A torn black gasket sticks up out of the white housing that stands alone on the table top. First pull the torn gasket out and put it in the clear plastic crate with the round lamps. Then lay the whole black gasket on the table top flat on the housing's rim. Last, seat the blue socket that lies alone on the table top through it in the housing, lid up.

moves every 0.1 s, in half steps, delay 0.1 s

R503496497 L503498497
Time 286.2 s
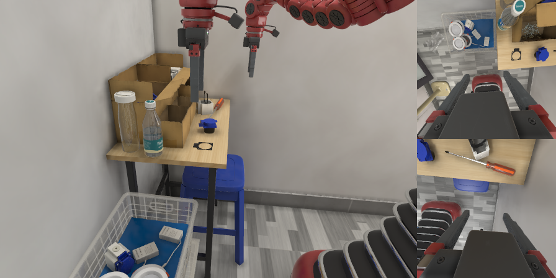C528 R546560518500600500509500600080e578492480 L495545395500600500509500600080e532468363

hold
L502496499e500516506
Le502526509
R500498497 Le507534512
L503500497500500500460e507532512
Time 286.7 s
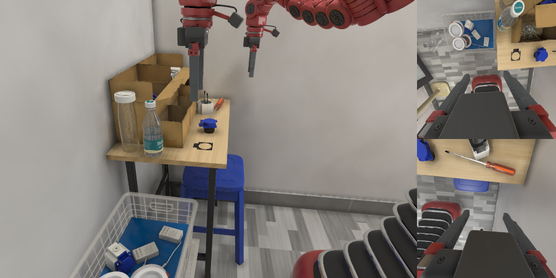C528 R546560518500600500509500600080e578492480 L495545396500600500509500600080e532470363

R496498498500498503500 L501500502500504503460e512526514
R490498498501496507500e511512507 L504498505501508507460e515518511
R479500497502494514500e522518513 L506496516502514512500
R469502494503492519500e531528515 L507494523503518516500
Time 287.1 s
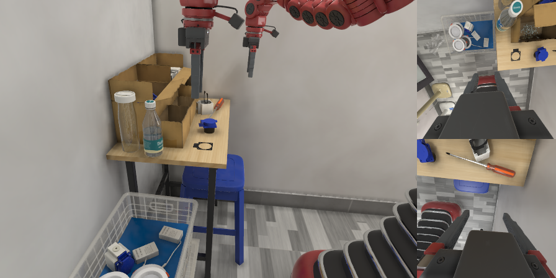C528 R545560517498600500508500600080e578492480 L495545396498600500512500599030e535475365

R466502494501492520500e526524512 L507494523501520517500
R464500494501490520500 L502492527504522517500e525504505
R468500496500492518500 L497486537505522519500e540530529
R468502496500490518500 L502492527506520516500e561560551
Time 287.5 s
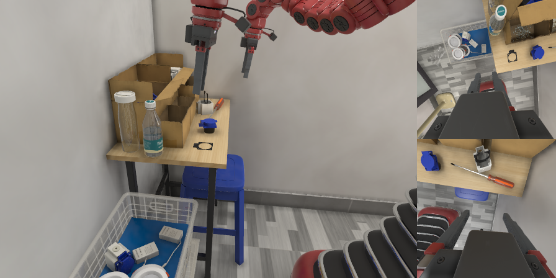C528 R539561517488599500503500600080e583496482 L495544401489599503524500597026e539475366

R458502496499488524500 L509496526507522518500e577570566
R448504494499484530500 L513500528507526520500e589566572
R440504493500484534500 L515498537509530524500e587552566
R437504493500484537500 L513496541509534526500e579542557
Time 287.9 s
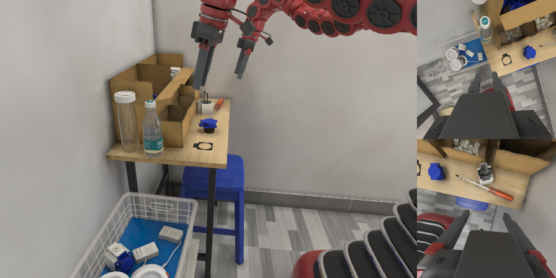C528 R531562517474597498495501600080e585499483 L496543407479597510537499593026e551484375

R434504490497482537500 L513496544512534527500e571536545
R433502491497482537500 L510494546513534525500e561532532
R434502490496482535500 L511492548515534524500e553532526
R438502492496484535500 L513492547515534524500
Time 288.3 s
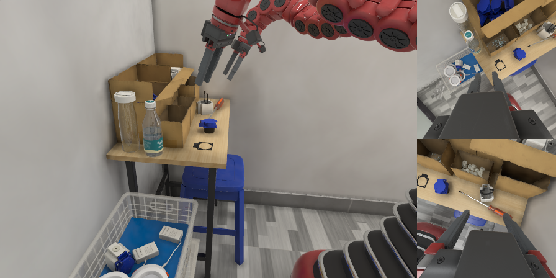C528 R520563515455589492484501599080e585503485 L498542415468592522555499583026e564491383

R444502492496484532500e491516505 L510490543516532523500e536532512
R454498492495486528500e490520513 L509490539514528520500e525532508
R468498496497492521500e491514511 L508494528512520514500e515530503
R478498495499494514500e495510504 L507496520508514509500e507522499
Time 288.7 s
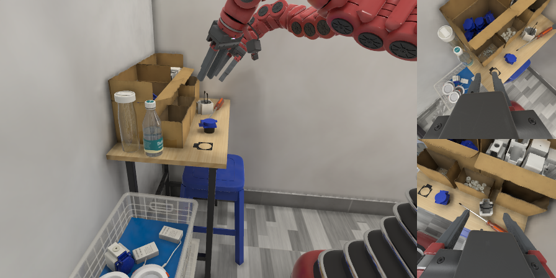C528 R510564514441579485476501597080e584506486 L499541423463585537570500571026e571496386

Re494504502
L503496503503504503500
R500498497
R500496497
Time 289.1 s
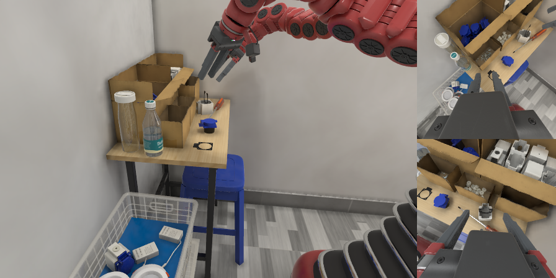C528 R508564514438577484474500597080e583508487 L499541425462583541573500568026e572498386

L503496497
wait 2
L502498499
R503496497
R505494496
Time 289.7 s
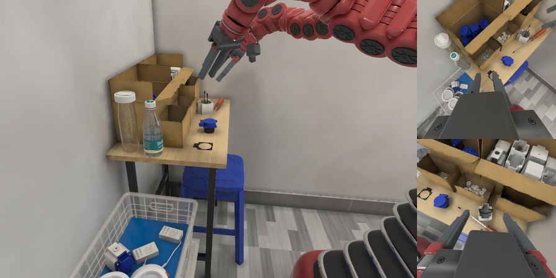C528 R508564514438577484474500597080e583508487 L500541425462583541573500568026e572499386

hold
hold
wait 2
R502500499 L503502497
R502512499e496514501 L503514497e496516498
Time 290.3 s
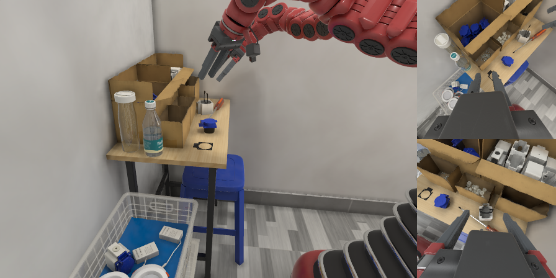C528 R508564514438577484474500597080e584508487 L500541425462583541573500568026e572499386

R502530499e496532501 L503532497e496534498
R500550497e496552501 L500550497e495550497
R500562497e494556500 L500560500e495562497
R502558499e494552500 L502556499e497558497
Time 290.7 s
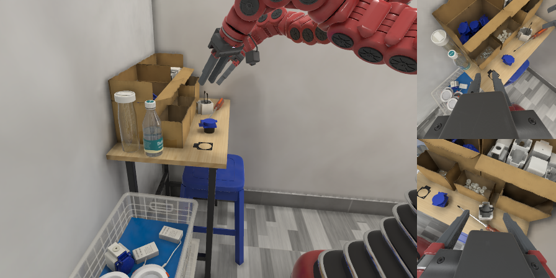C528 R508568514438577484474500597080e583513487 L500546424462583541573500568026e572503386

R503554497e496552501 L502554499e497556497
R502548496e496550501 L503550497e496552498
R503544497e496548501 L502544499e496550498
R500536497e497546503 L502536499e494544500
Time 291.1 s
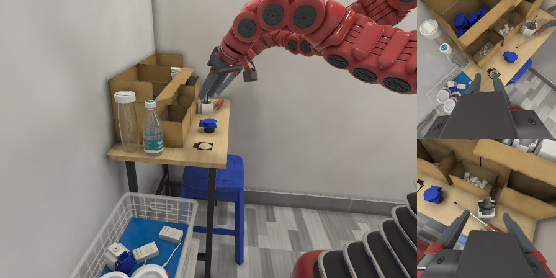C528 R508579514438577484474500597080e583522487 L500556425462583541573500568026e572513385

R500524497e497534503 L502522499e493534501
hold
hold
hold
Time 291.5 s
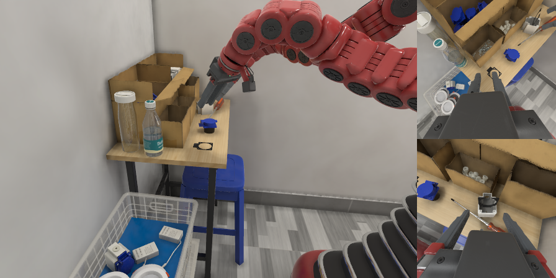C528 R508584514438577484474500597080e583528487 L500561425462583541573500568026e572519386

R497502497
R492512496
R479526494498502501500
R471538490
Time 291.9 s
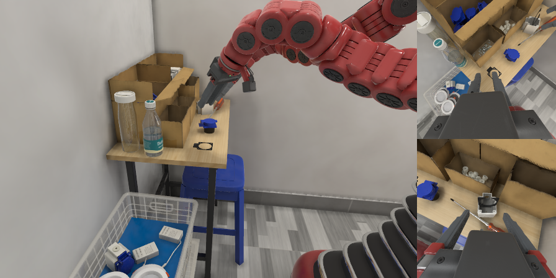C528 R508585514438577484474500597080e583529487 L500561425462583541573500568026e572519386

R465544490
R465540493
R473534489
R481524493
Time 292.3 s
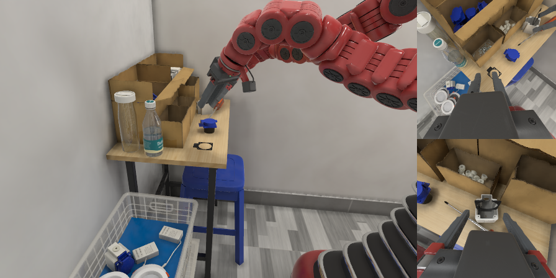C528 R502592512437576483474501597080e576529486 L500561425462583541573500568026e572519386

hold
hold
hold
R502498499502502499460
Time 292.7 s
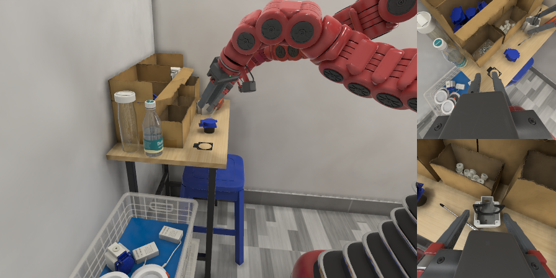C528 R499596511438576483475500597080e573528486 L500561425462583541573500568026e572519386

R502498499500502500460
R502496499500500500460
R502496499500500500460
R502496499500500500460
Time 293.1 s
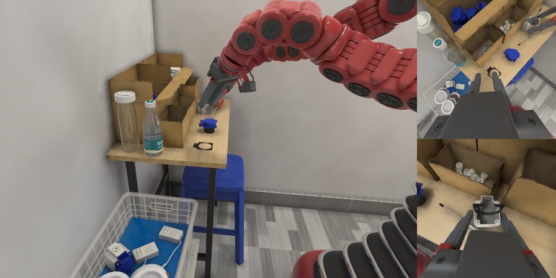C528 R499596511438577484475500597056e573528486 L500561425462583541573500568026e572519386

R502496499500500500460
R503496497500500500490
R502496499500500500490
R503498497500500500490
R500496497
hold
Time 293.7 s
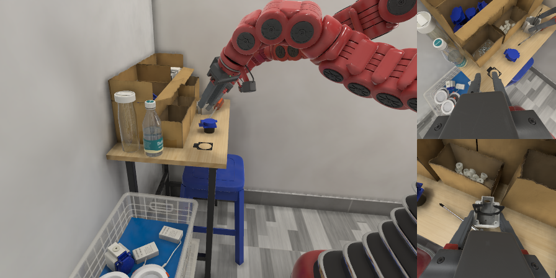C528 R500596512438577484475500597053e573528486 L500561425462583541573500568026e572519386

hold
hold
hold
R504488499 L502494506500502500500
R504474499 L503490516501506502500
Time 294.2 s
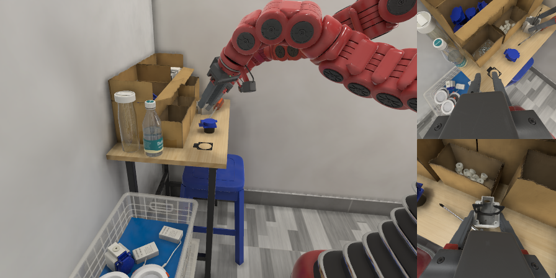C528 R499596511438577484475501597053e573528486 L500561425462583541573500568026e572519386

R506450498e506496500 L506482535503512500500e481502503
R506428492501500502500 L508476553504518502500
R509410477 L511466575505524503500
R511402454 L513458593507530505500e461482507
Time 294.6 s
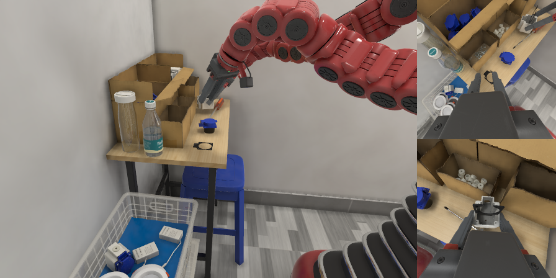C528 R500587511438577485476500597053e575528485 L500559431464582544578500563026e570519386

R508410425498498501500 L514452603507534505500
R507426403 L518452608507536505500
R505440388 L516450606508536504500
R506448383 L518452605510536502500
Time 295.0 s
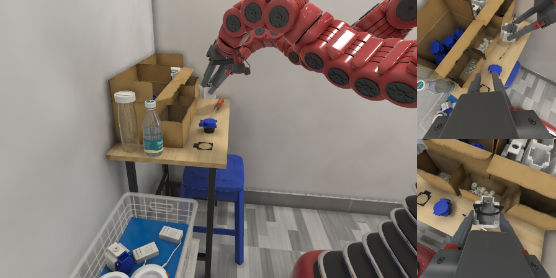C528 R502574499438577485476499597053e583529482 L502552449472580553588501547026e563514388

R505454391 L515456592510532502500
R504460405 L515464577507526502500
R502472431497496500500 L511472553507518502500
R503480453 L507478536506512500500
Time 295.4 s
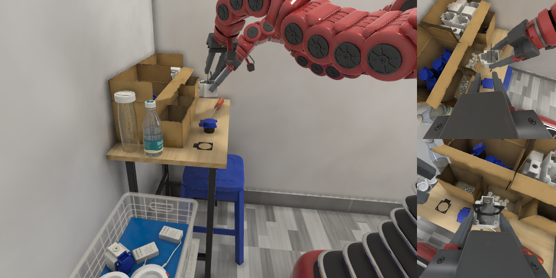C528 R502566482438577485475499597053e589530477 L505546465481578560595500530026e551504387

R502488475497498500500 L505488519
hold
hold
R502496499
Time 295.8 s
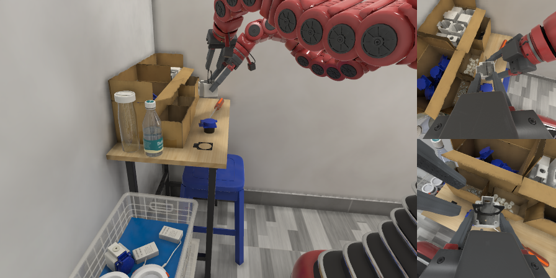C528 R502565477438577483474501597053e589530476 L505544469483577562596500527026e547500387

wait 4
L503496495
L503494495
hold
hold
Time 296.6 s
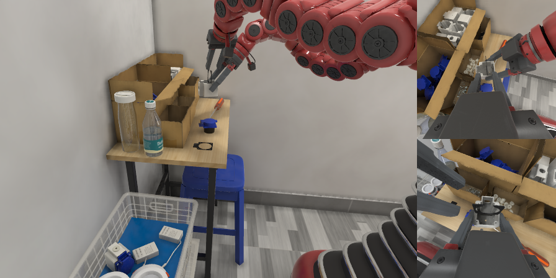C528 R502565478438577483474501597053e589530476 L505544468483577562596500527026e547500387

hold
hold
L501504504
L500514513501500502500
L498530525
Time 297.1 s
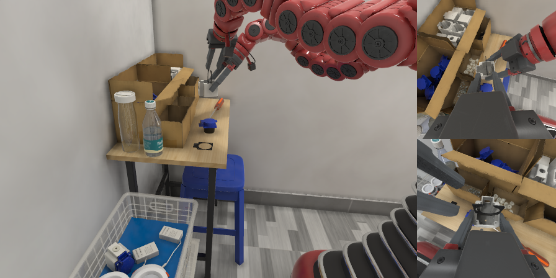C528 R502565478438577483474501597053e589530476 L505544468483577562596500527026e547500387

L496542532
L494540531
L494528524
hold
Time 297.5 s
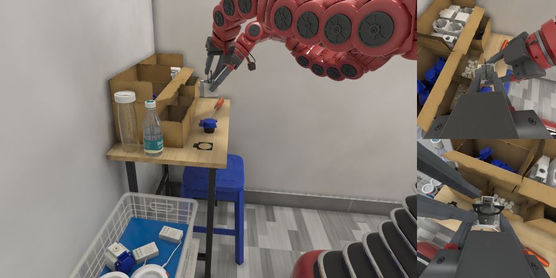C528 R502565478438577483474501597053e589530476 L504550474483577562596500526026e545499390

L501506502
hold
L502496499500500500474
hold
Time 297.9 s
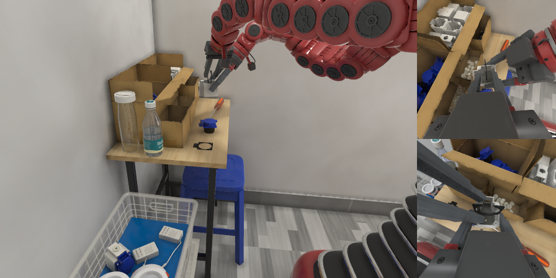C528 R502565477438577483474501597053e589530476 L504552475483577562596500527026e544499391

hold
hold
hold
hold
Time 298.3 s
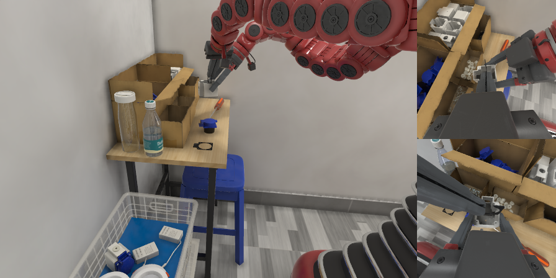C528 R502565478438577483474501597053e589530476 L504552475483577562596500527001e544498392

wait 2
L503486497
L503472497
L503448497
L502434493500498500500
L496438477500494500500
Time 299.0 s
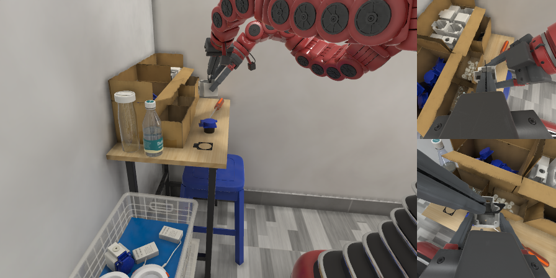C528 R502564478438577483474501597053e589529476 L504549475483577562596500527001e544497392

L491452458497490500500
L482474426497482500500
L476494400496476498500
R503496500 L468508378497470497500
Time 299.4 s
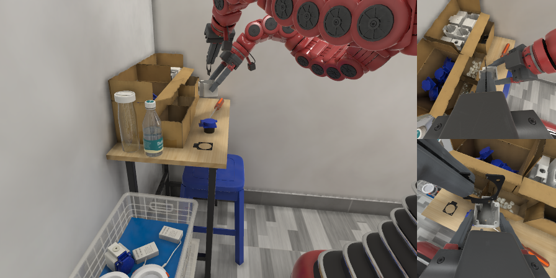C528 R502565478438577483474501597053e589530476 L502540470479577560595501532001e545495389

R503496503 L465512368496466498500
R501496507500502500500 L464516363495464497500
R499496511501504502500 L466520364495464497500e546544498
R499496517501506502500 L467526361493466495500e533548499
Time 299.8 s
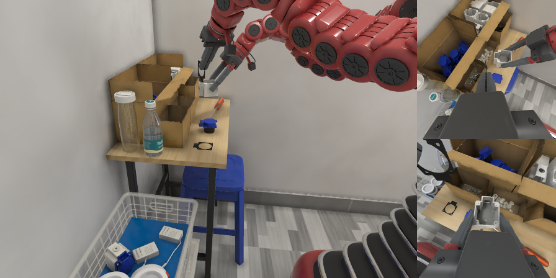C528 R502565478438577483474501597053e589529476 L496541449469578555587500549001e554505383

R500498521 L466530364495466497500e522540492
R500498528500506500500 L466542364492466496500
R500498534500508500500 L465550368495466497500
R499498540500510500500 L468568375493468495500
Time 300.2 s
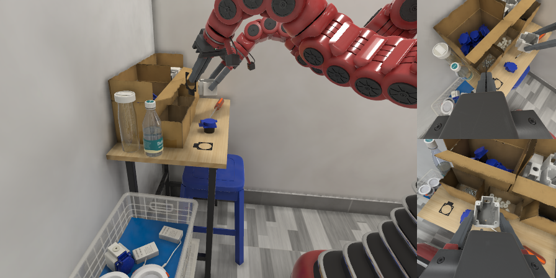C528 R502564482437576485477500597053e589529477 L490546426461580546576499565001e560511382

R499500545500512500500 L469576385495470497500
R498500551502512499500 L471594397495474497500
R497498552502512499500 L475602408496478498500
R495496554503512500500 L474610420496480498500
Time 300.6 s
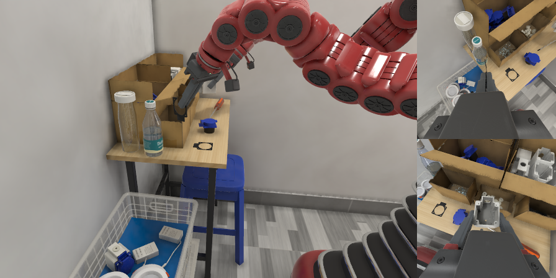C528 R501565490437577488483501599053e588528478 L484558406456582537563499577001e560520376

R495496554501514502500 L477618433499484498500
R497498555501514502500 L482626447499486498500
R497496552500512500500 L483628454500488500500
R497498547500510500500 L486630462500490500500
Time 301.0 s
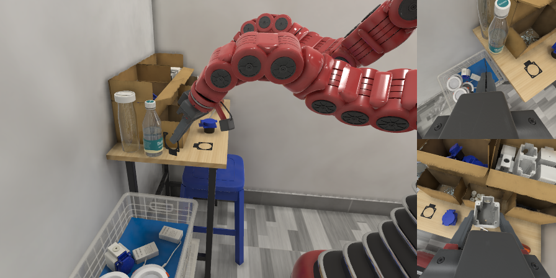C528 R500565499436577493490501600053e586526480 L480578394454583531555500583001e560532368

R499498543500510500500 L487632466500492500500
R498496535501510502500 L487632469500492500500
R499496530 L486630470500492500500
R499498524502506499500 L488624471500494500500
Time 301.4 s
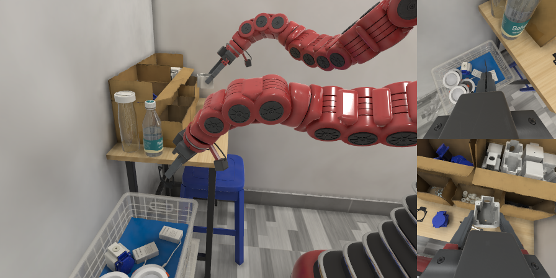C528 R500565507436576497496501600053e584524482 L477601388453584528550500586001e559542361

R500498518 L491610474500494500500
R500498513500504500500 L492582478
L496556485501496502500
R503496503500502500500 L499530490
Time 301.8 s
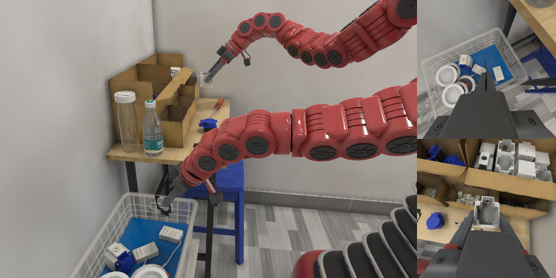C528 R499565511436577499499501600053e582523482 L475621384452584525547500588001e553547353

R503496500
L502498499500500500500
hold
hold
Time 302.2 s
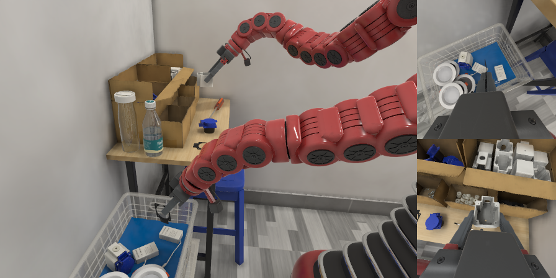C528 R499565512436577499500501600053e582523482 L474625383451584525546500589001e552548351

hold
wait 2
L500498500
hold
hold
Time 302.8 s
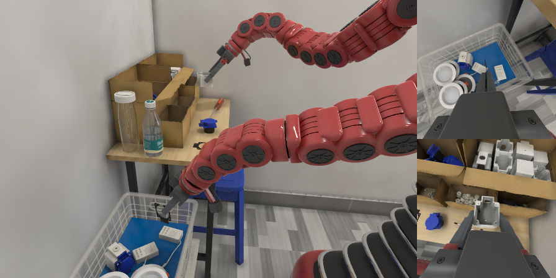C528 R499565512436577499500501600053e582523482 L474625383452584525546500589001e552548352

hold
hold
R502502499e497506500 L503504500e493502495
R502516499e497520500 L502516499e493514495
R502534499e497538500 L502534499e495534497
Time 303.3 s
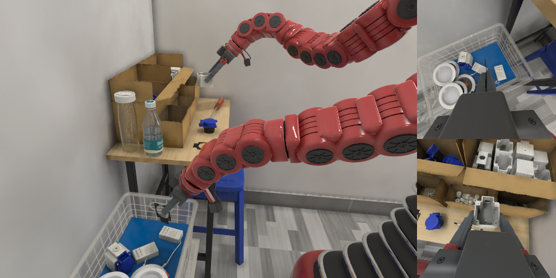C528 R499566512436577499500501600053e582523482 L474625383451584525546500589001e551548351

R502548499e497550500 L502550499e493548498
R502562499e497560497 L503564500e488552495
R502562499e497560497 L502564499e488554495
R500560497e497560497 L500562497e491554495
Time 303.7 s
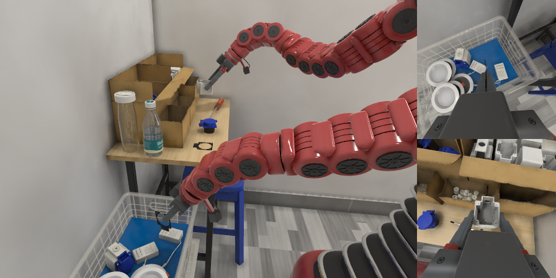C528 R499575512436577499500501600053e582531482 L474635383452584525546500589001e551555351

R500554497e499558498 L499554498e495554497
R502552499e499556498 L500552497e496554498
R502548499e499552498 L502548499e496550498
R502546499e499550498 L502546499e496550498
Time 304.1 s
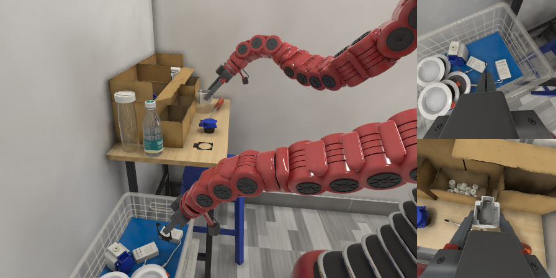C528 R499585512436577499500501600053e582541482 L474645383452584525546500589001e550564351

R503548497e497552500 L501546502e497550500
R503542497e498550501 L502542499e501556502
R502530499e498540501 L500532497e504548502
Re496522501 Le503528503
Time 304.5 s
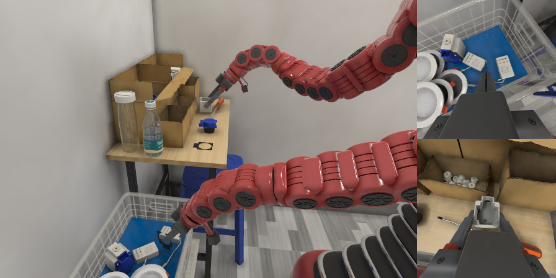C528 R499594512436577499500501600053e582550482 L474653383452584525546500589001e550573351

hold
R502498499
hold
hold
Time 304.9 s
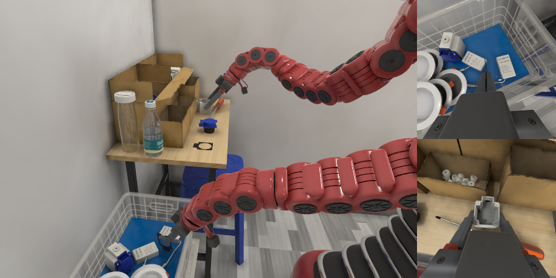C528 R499595512436577499500501600053e582553483 L474654383451584525546500589001e551577351

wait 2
L502502499
R502498499 L502506499
R502500499 L502510499
R500502497500500500522 L503510500500500500525
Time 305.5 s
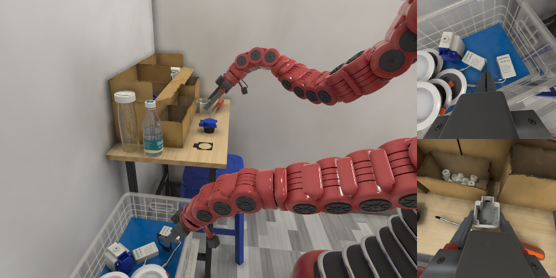C528 R499595512436577499500501600053e582553483 L474655383452584525546500589001e551577351

L500506500
L500500500
hold
hold
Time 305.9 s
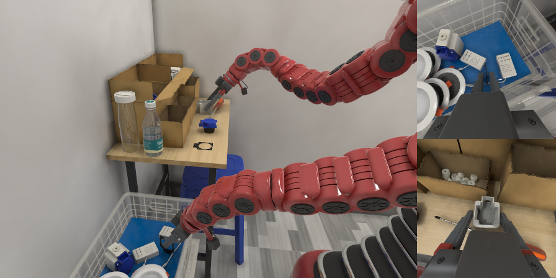C528 R499596512436577499500501600071e582553482 L474657383452584525546500589021e550577351

hold
hold
hold
R504486499 L503488497
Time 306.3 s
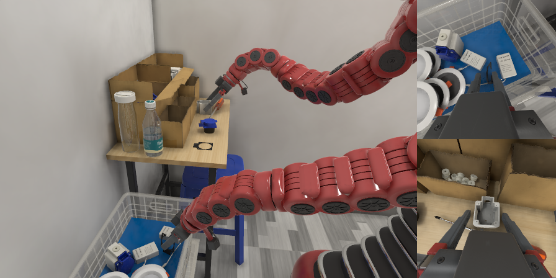C528 R499596512436577499500501600075e582553482 L474657383452584525546500589026e550577351

R509474498 L506474498
R514450498 L512448495
R519432495 L521426490
R519426482 L523398478
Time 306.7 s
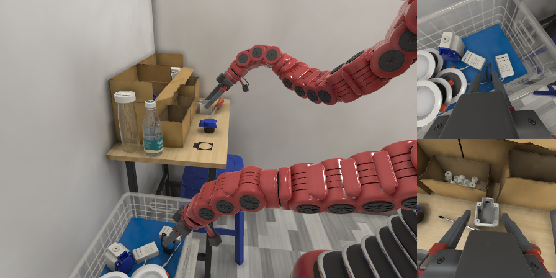C528 R501591511436577500500501600075e583552483 L475651383452584525546500589026e553578352

R516432463500502497492 L531388469e551472538
R509452433500502494500 L534384453e543466532
R500474406499502493500 L532388439
R494488385499502490500 L531402432
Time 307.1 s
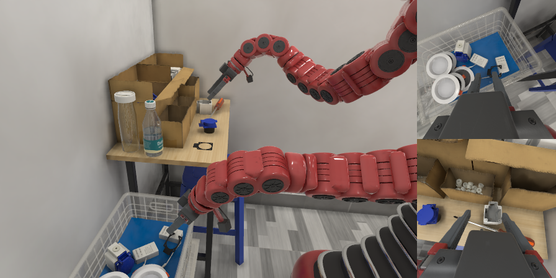C528 R503581505437578501501500600067e586547484 L481633377451584525546500589026e563575359

R490494373498502488500e488496458 L528418437
R492496369498504488500e482492457 L521440451
R490496367498504488500 L513460466
R490498367498504488500e469490453 L507478481
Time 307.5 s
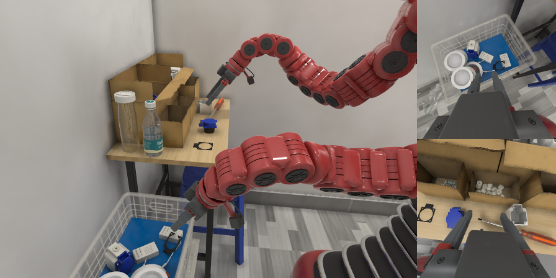C528 R502580484442582502504500600067e585546477 L485620367451584525546500589026e567570359

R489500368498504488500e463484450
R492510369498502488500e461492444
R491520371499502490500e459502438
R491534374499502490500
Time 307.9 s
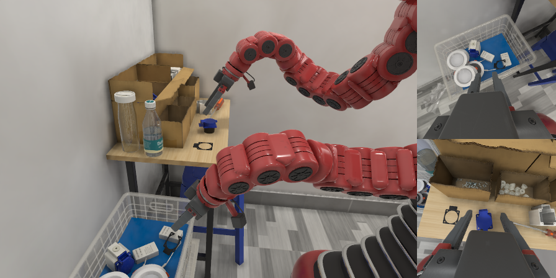C528 R500581462448585503506500600067e580544469 L485618366452584525546500589026e566569359

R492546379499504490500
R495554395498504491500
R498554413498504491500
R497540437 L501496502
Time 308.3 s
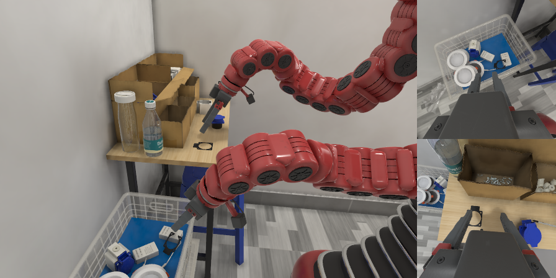C528 R498589442453588504508500600067e573548458 L485618365452584525546500589026e566569359

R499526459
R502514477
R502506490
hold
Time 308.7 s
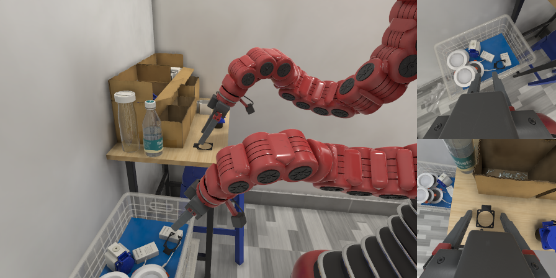C528 R498594435454589504509500600067e571552452 L485618366452584525546500589026e566569359

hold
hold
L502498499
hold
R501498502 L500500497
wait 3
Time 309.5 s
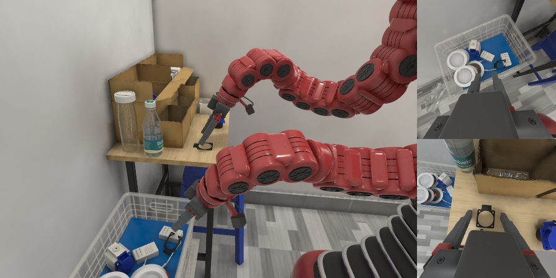C528 R498595435454589504509500600067e571552451 L485618365452584525546500589026e566569359

R502504499
R502512499
R502524499
R502530499
R500526497500500500500
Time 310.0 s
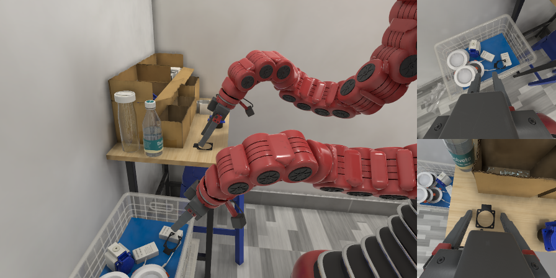C528 R498597436455589504509500600067e571553451 L485618365452584525546500589026e566569359

R499516498
R500506500
hold
hold
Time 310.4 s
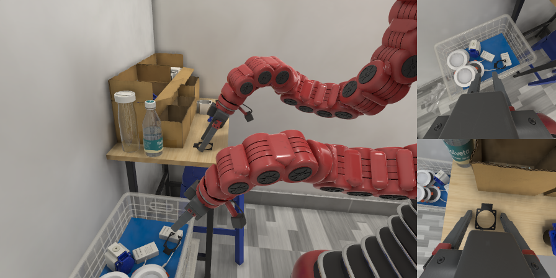C528 R498601435455589504509500600066e572555450 L485618365452584525546500589026e566569359

R502500499500500500466
hold
hold
hold
hold
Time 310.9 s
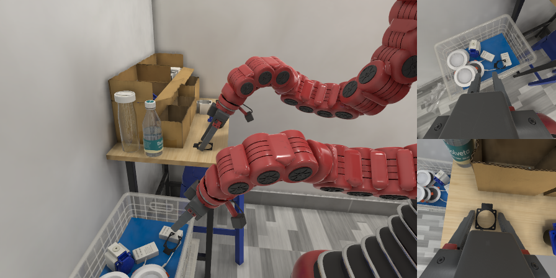C528 R498601435454589504509500600049e572555450 L485618365452584525546500589026e566569359

hold
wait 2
R501490504
R501476507
R500446513
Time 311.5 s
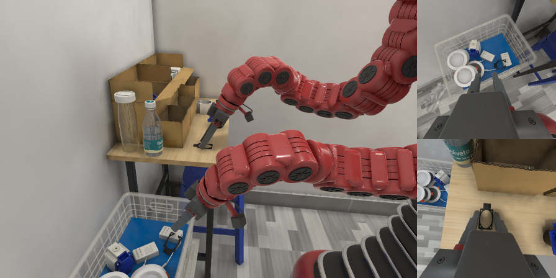C528 R498601436455589504509500600033e572555451 L485618365452584525546500589026e566569359

R500422521e488446526
R501408538500498500500e488430539
R503412563e492434546
R502430587500496500500
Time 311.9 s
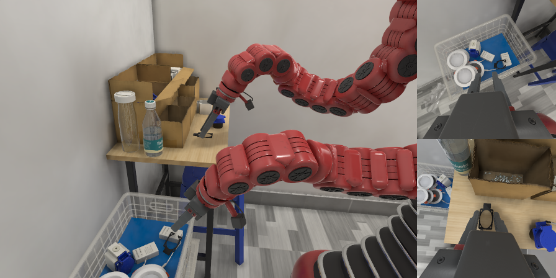C528 R498590439454589504509500600033e571548454 L485618365452584525546500589026e566569359

R502456608500496500500
R501478622500496500500
R500490631500496500500
R500496633501496502500
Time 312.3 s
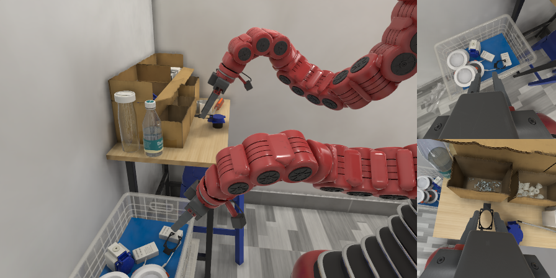C528 R498581456455589503507500600033e572541464 L485618365452584525546500589026e566569359

R503500634501496502500
R503498634501496502500
R503500634501496502500
R503502634503496500500
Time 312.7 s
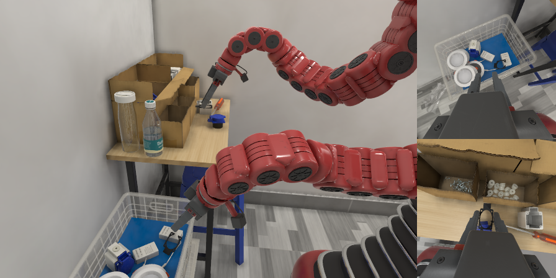C528 R497581479454589501504501600033e573540471 L485618365452584525546500589026e566569359

R500506631503496500500
R501512619503496500500
R502522602
R504526573
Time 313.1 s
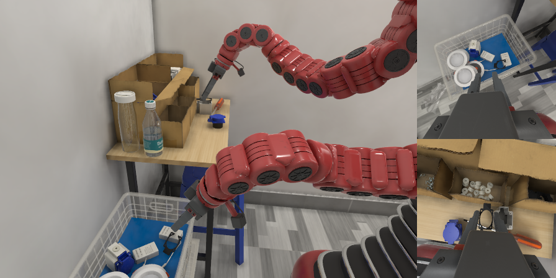C528 R497582501454589499501501600033e568536477 L485618366452584525546500589026e566569359

R503520547
R502514522503500500500
hold
hold
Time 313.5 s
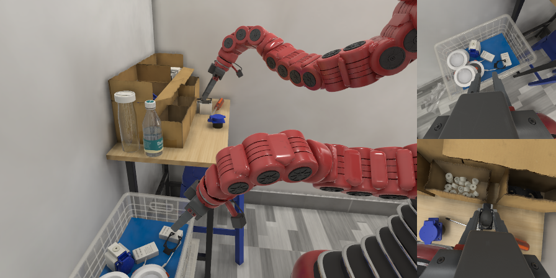C528 R497586511454589499500501600033e565535479 L485618365452584525546500589026e566569359

hold
R502502499
R502506499502498499500
R500510497
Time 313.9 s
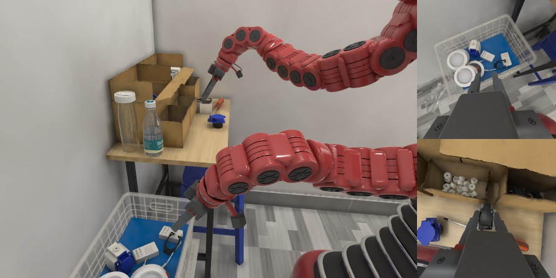C528 R497586512454589500500500600033e565535479 L485618365452584525546500589026e566569359

R500508497500498500527
hold
R502500499
hold
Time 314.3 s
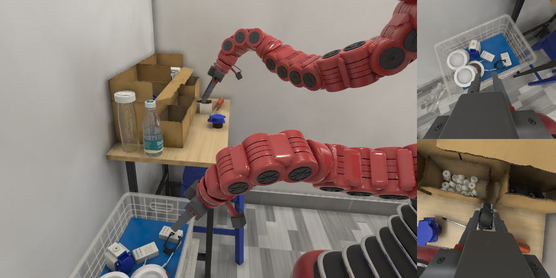C528 R497588512454589499499500600040e564536479 L485618366452584525546500589026e566569359

hold
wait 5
R502496496
hold
hold
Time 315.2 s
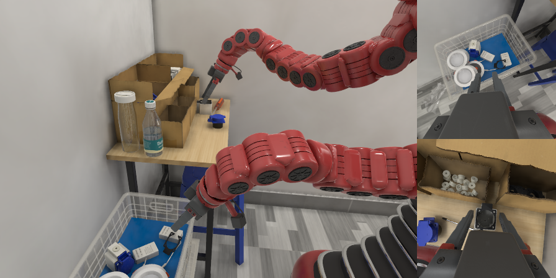C528 R497588512454589499499500600060e565536479 L485618366452584525546500589026e566569359

hold
R502486499
R502472496
R504460483
R504456465500498500512
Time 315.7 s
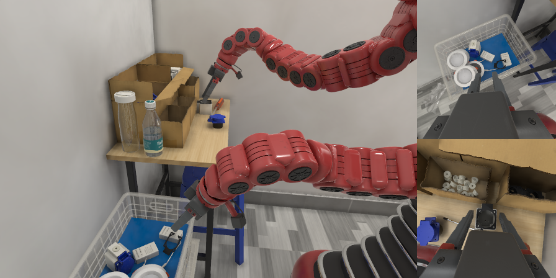C528 R497587511454589499499500600060e565535479 L485618366452584525546500589026e566569359

R507464434500496500500
R510478403500494500500
R516492379500492500500
R515498365500492500500
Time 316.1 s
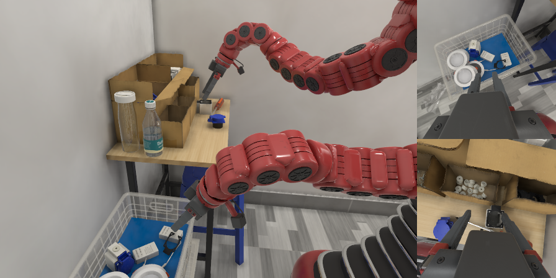C528 R498581503454589499498500600072e569536477 L485618365452584525546500589026e566569359

R516506361499490498500
R518514360497490497500
R515524372496490498500 L502498499
R515530388
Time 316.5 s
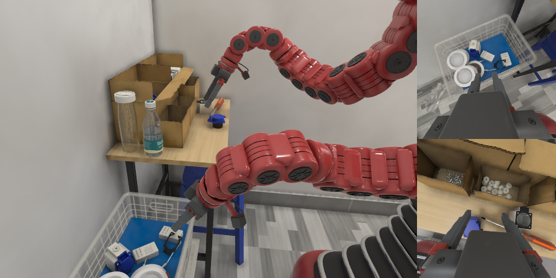C528 R500581480454589498493498600072e576540474 L485618365452584525546500589026e566569359

R511528417497494500500
R509522443
R504512471
R501504486
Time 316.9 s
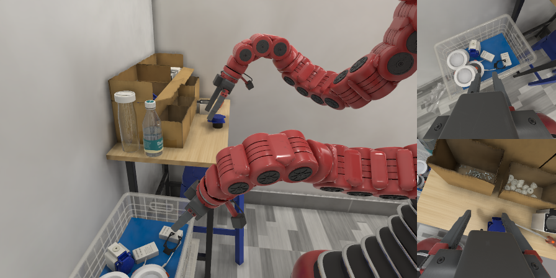C528 R502586465455589496490499599072e578545470 L485618365452584525546500589026e566569359

hold
hold
R502496499
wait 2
R508498509
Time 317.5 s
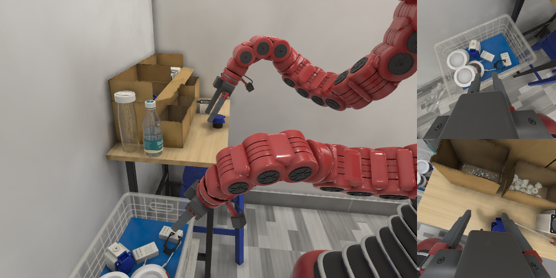C528 R502587463455589495489500599072e578545470 L485618366452584525546500589026e566569359

R518498521e519494516
R533498543e533494527
R543496558e545492532 Le497498500
R541496555
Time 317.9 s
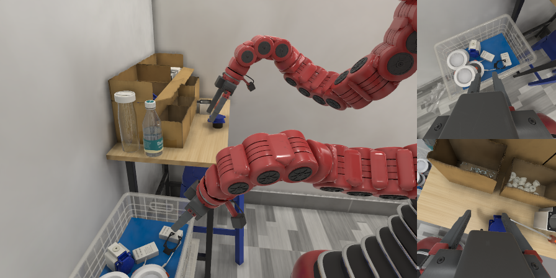C528 R505587466455589495489500599072e581545472 L485618365452584525546500589026e566569359

R532498541
R519498523
hold
hold
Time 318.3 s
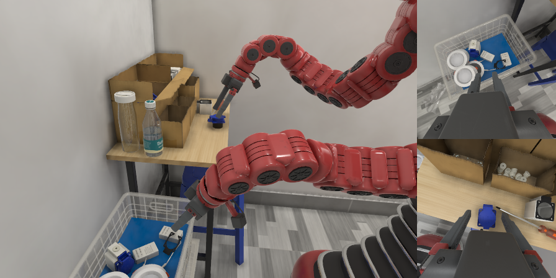C528 R510587474455589495489500599072e587544476 L485618365452584525546500589026e566569359

hold
hold
R502504499
R502512499
R502524499500502500500
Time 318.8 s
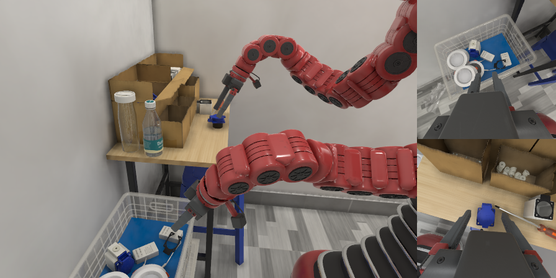C528 R511588475455589495489500599072e587544476 L485618365452584525546500589026e566569359

R502532499
R503532497
R503524497
hold
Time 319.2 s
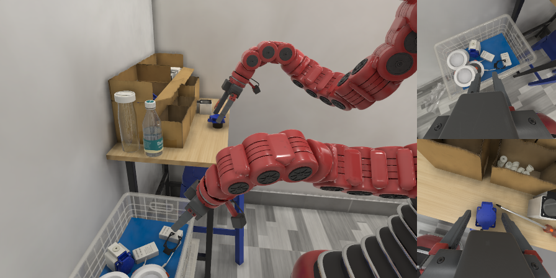C528 R511593475455589495490500600072e588547475 L485618366452584525546500589026e566569359

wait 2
R500496500501500502460
R500496500500500500460
R502498499500500500460
R502496499500500500460
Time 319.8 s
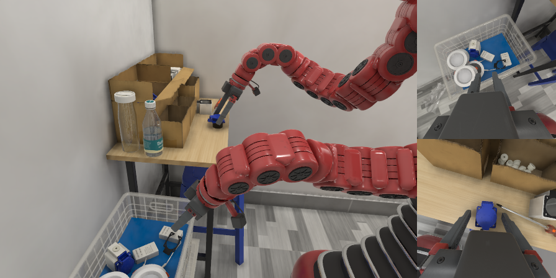C528 R511594475455589496490500600070e589549475 L485618365452584525546500589026e566569359

R502498499500500500460
R502496499500500500490
R502496499500500500490
R500496497501500502490
hold
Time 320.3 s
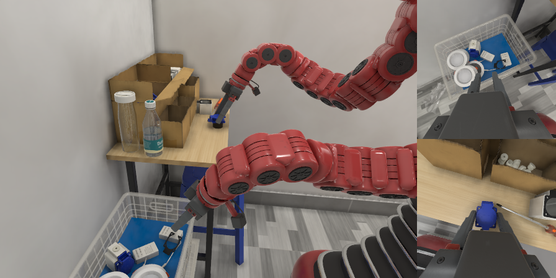C528 R511594475455589495490500600049e588548475 L485618366452584525546500589026e566569359

R502498499
R502498499500500500500
hold
hold
hold
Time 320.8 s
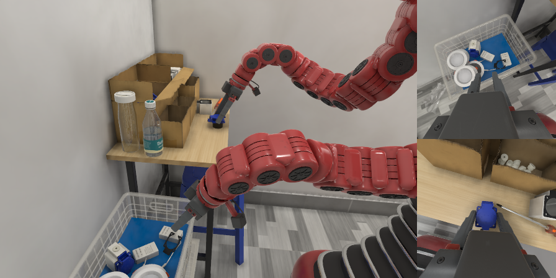C528 R511594475455589496490500600049e589549475 L485618366452584525546500589026e566569359

R501488502
R500474503
R499450508500500503500
R497432515500502506500
R494422531499502508500
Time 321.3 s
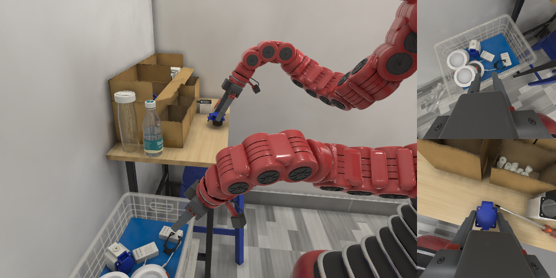C528 R510591475454589496490500599049e588547475 L485618366452584525546500589026e566569359

R487422550497504513500
R478436576498506520500
R472458597499508524500
R471478611500508528500
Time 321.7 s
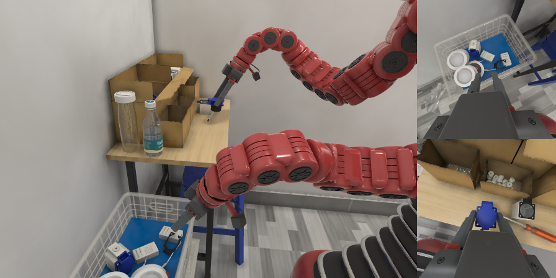C528 R508578483449586495492501600049e587541480 L485618365452584525546500589026e566569359

R471490618500510528500
R473500611502510527500
R478508595502510524500
R486514567503508519500
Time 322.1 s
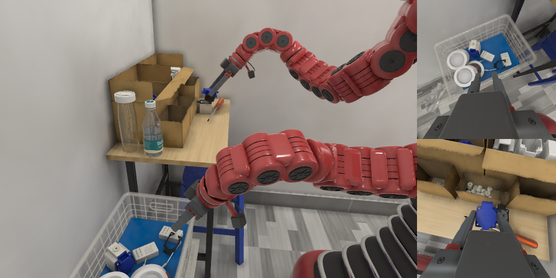C528 R503576502436577497496501600049e588543484 L485618366452584525546500589026e566569359

R491514542
R497510521502502506500
R499504508
hold
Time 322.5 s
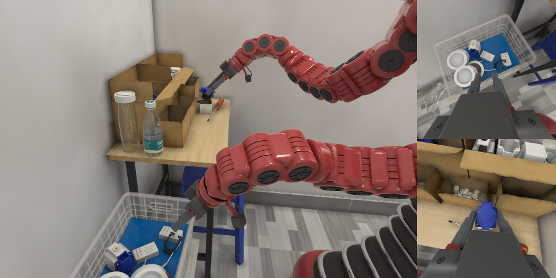C528 R500579511430571499499500600049e587546485 L485618366452584525546500589026e566569359

hold
hold
R500498497
R502502499
R502506499
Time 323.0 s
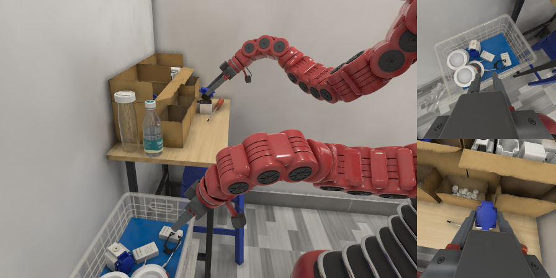C528 R500579512429571500499500600049e587547485 L485618366452584525546500589026e566569359

R502510499
R503510497
R503508497
R503506497499500496500
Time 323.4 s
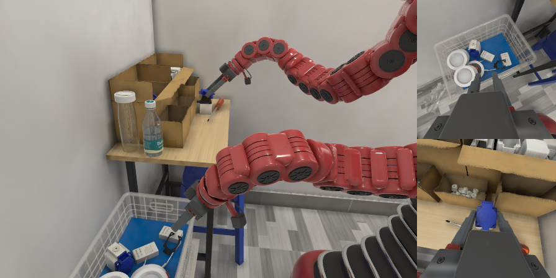C528 R500581512429571500499500600049e588548485 L485618366452584525546500589026e566569359

R500502497500500487500
R499500498500500479500
R496498498502500475500
R496498501501502473500
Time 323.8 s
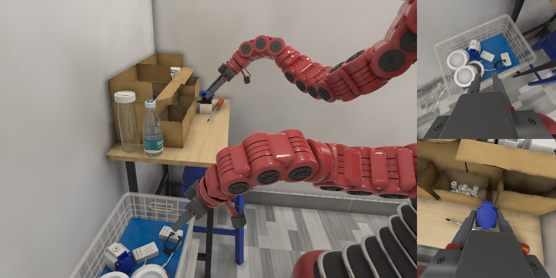C528 R500582512435576499499500600049e584546485 L485618366452584525546500589026e566569359

R496498498501502473500
R496500498501502476500
R497502497500500479500
R497508497500500482500
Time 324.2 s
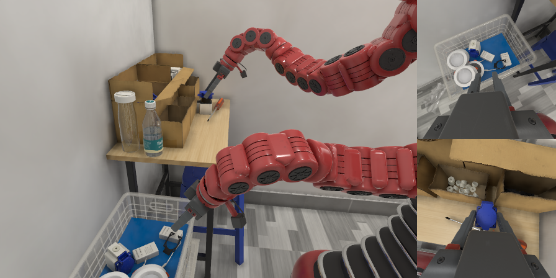C528 R499583512447585500500500600049e574539482 L485618366452584525546500589026e566569359

R495508497501500486500
R497510497501500489500
R500512497
R502510499
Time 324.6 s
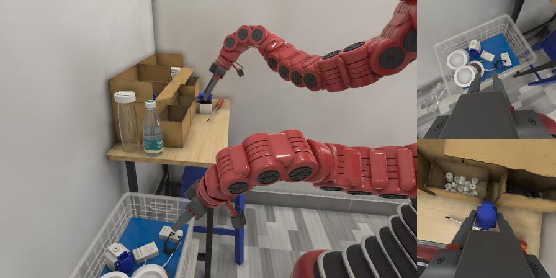C528 R498585512454589500499500600049e566535480 L485618366452584525546500589026e566569359

R502510499
R502510499
R502510499
R500506497
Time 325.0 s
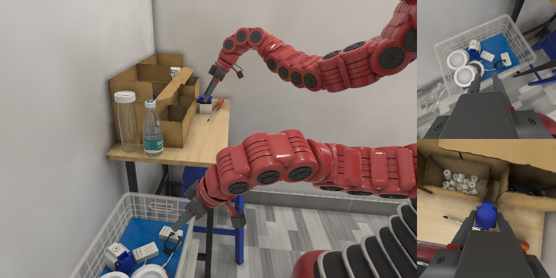C528 R498587512455589500499500600049e566536480 L485618366452584525546500589026e566569359

R502504499
hold
R502500499
hold
hold
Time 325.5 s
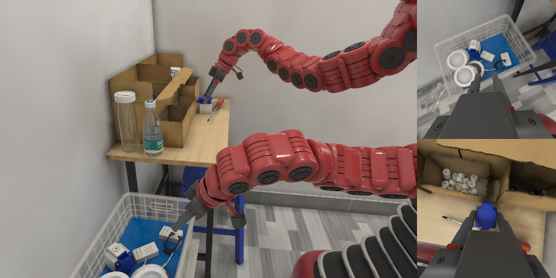C528 R498588512455589500499500600049e566537480 L485618365452584525546500589026e566569359

R502500499500500500519
hold
hold
hold
R503490497
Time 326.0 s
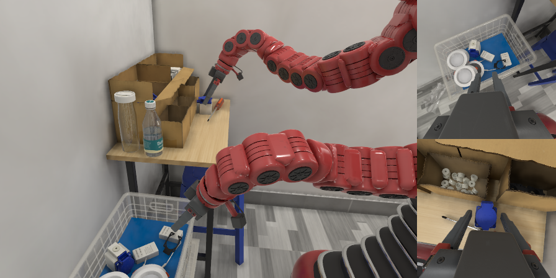C528 R498589512455589500499500600068e566537480 L485618366452584525546500589026e566569359

R503480497
R506460498
R512432498
R522408498
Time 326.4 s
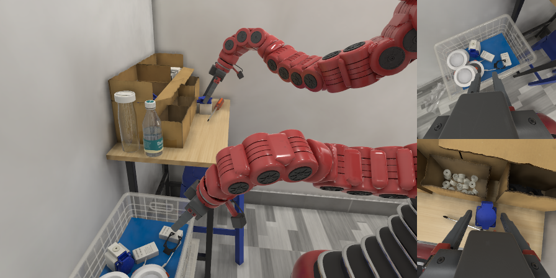C528 R499586512455589500499500600068e566536480 L485618366452584525546500589026e566569359

R531396497
R533404499
R527426498
R518452500
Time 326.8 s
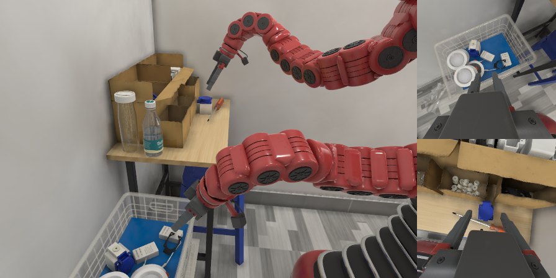C528 R503571511455589500499500600068e569528482 L485618366452584525546500589026e566569359

R510476497
hold
hold
hold
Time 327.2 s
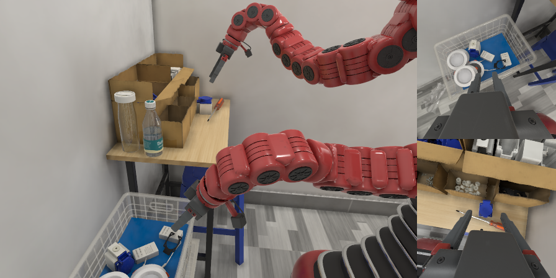C528 R505565511455589500499500600068e570524483 L485618366452584525546500589026e566569359

hold
hold
hold
R502496499
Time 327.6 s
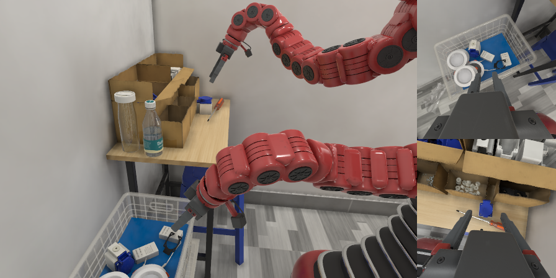C528 R505565511455589500499500600068e570524483 L485618366452584525546500589026e566569359

hold
hold
hold
hold
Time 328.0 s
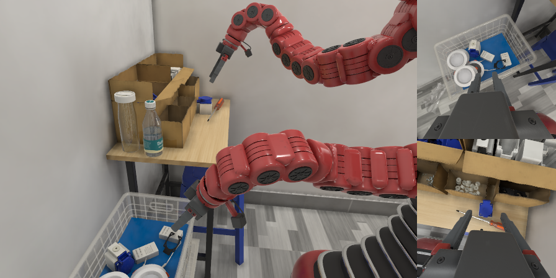C528 R505565512455589500499500600068e570524483 L485618366452584525546500589026e566569359

done
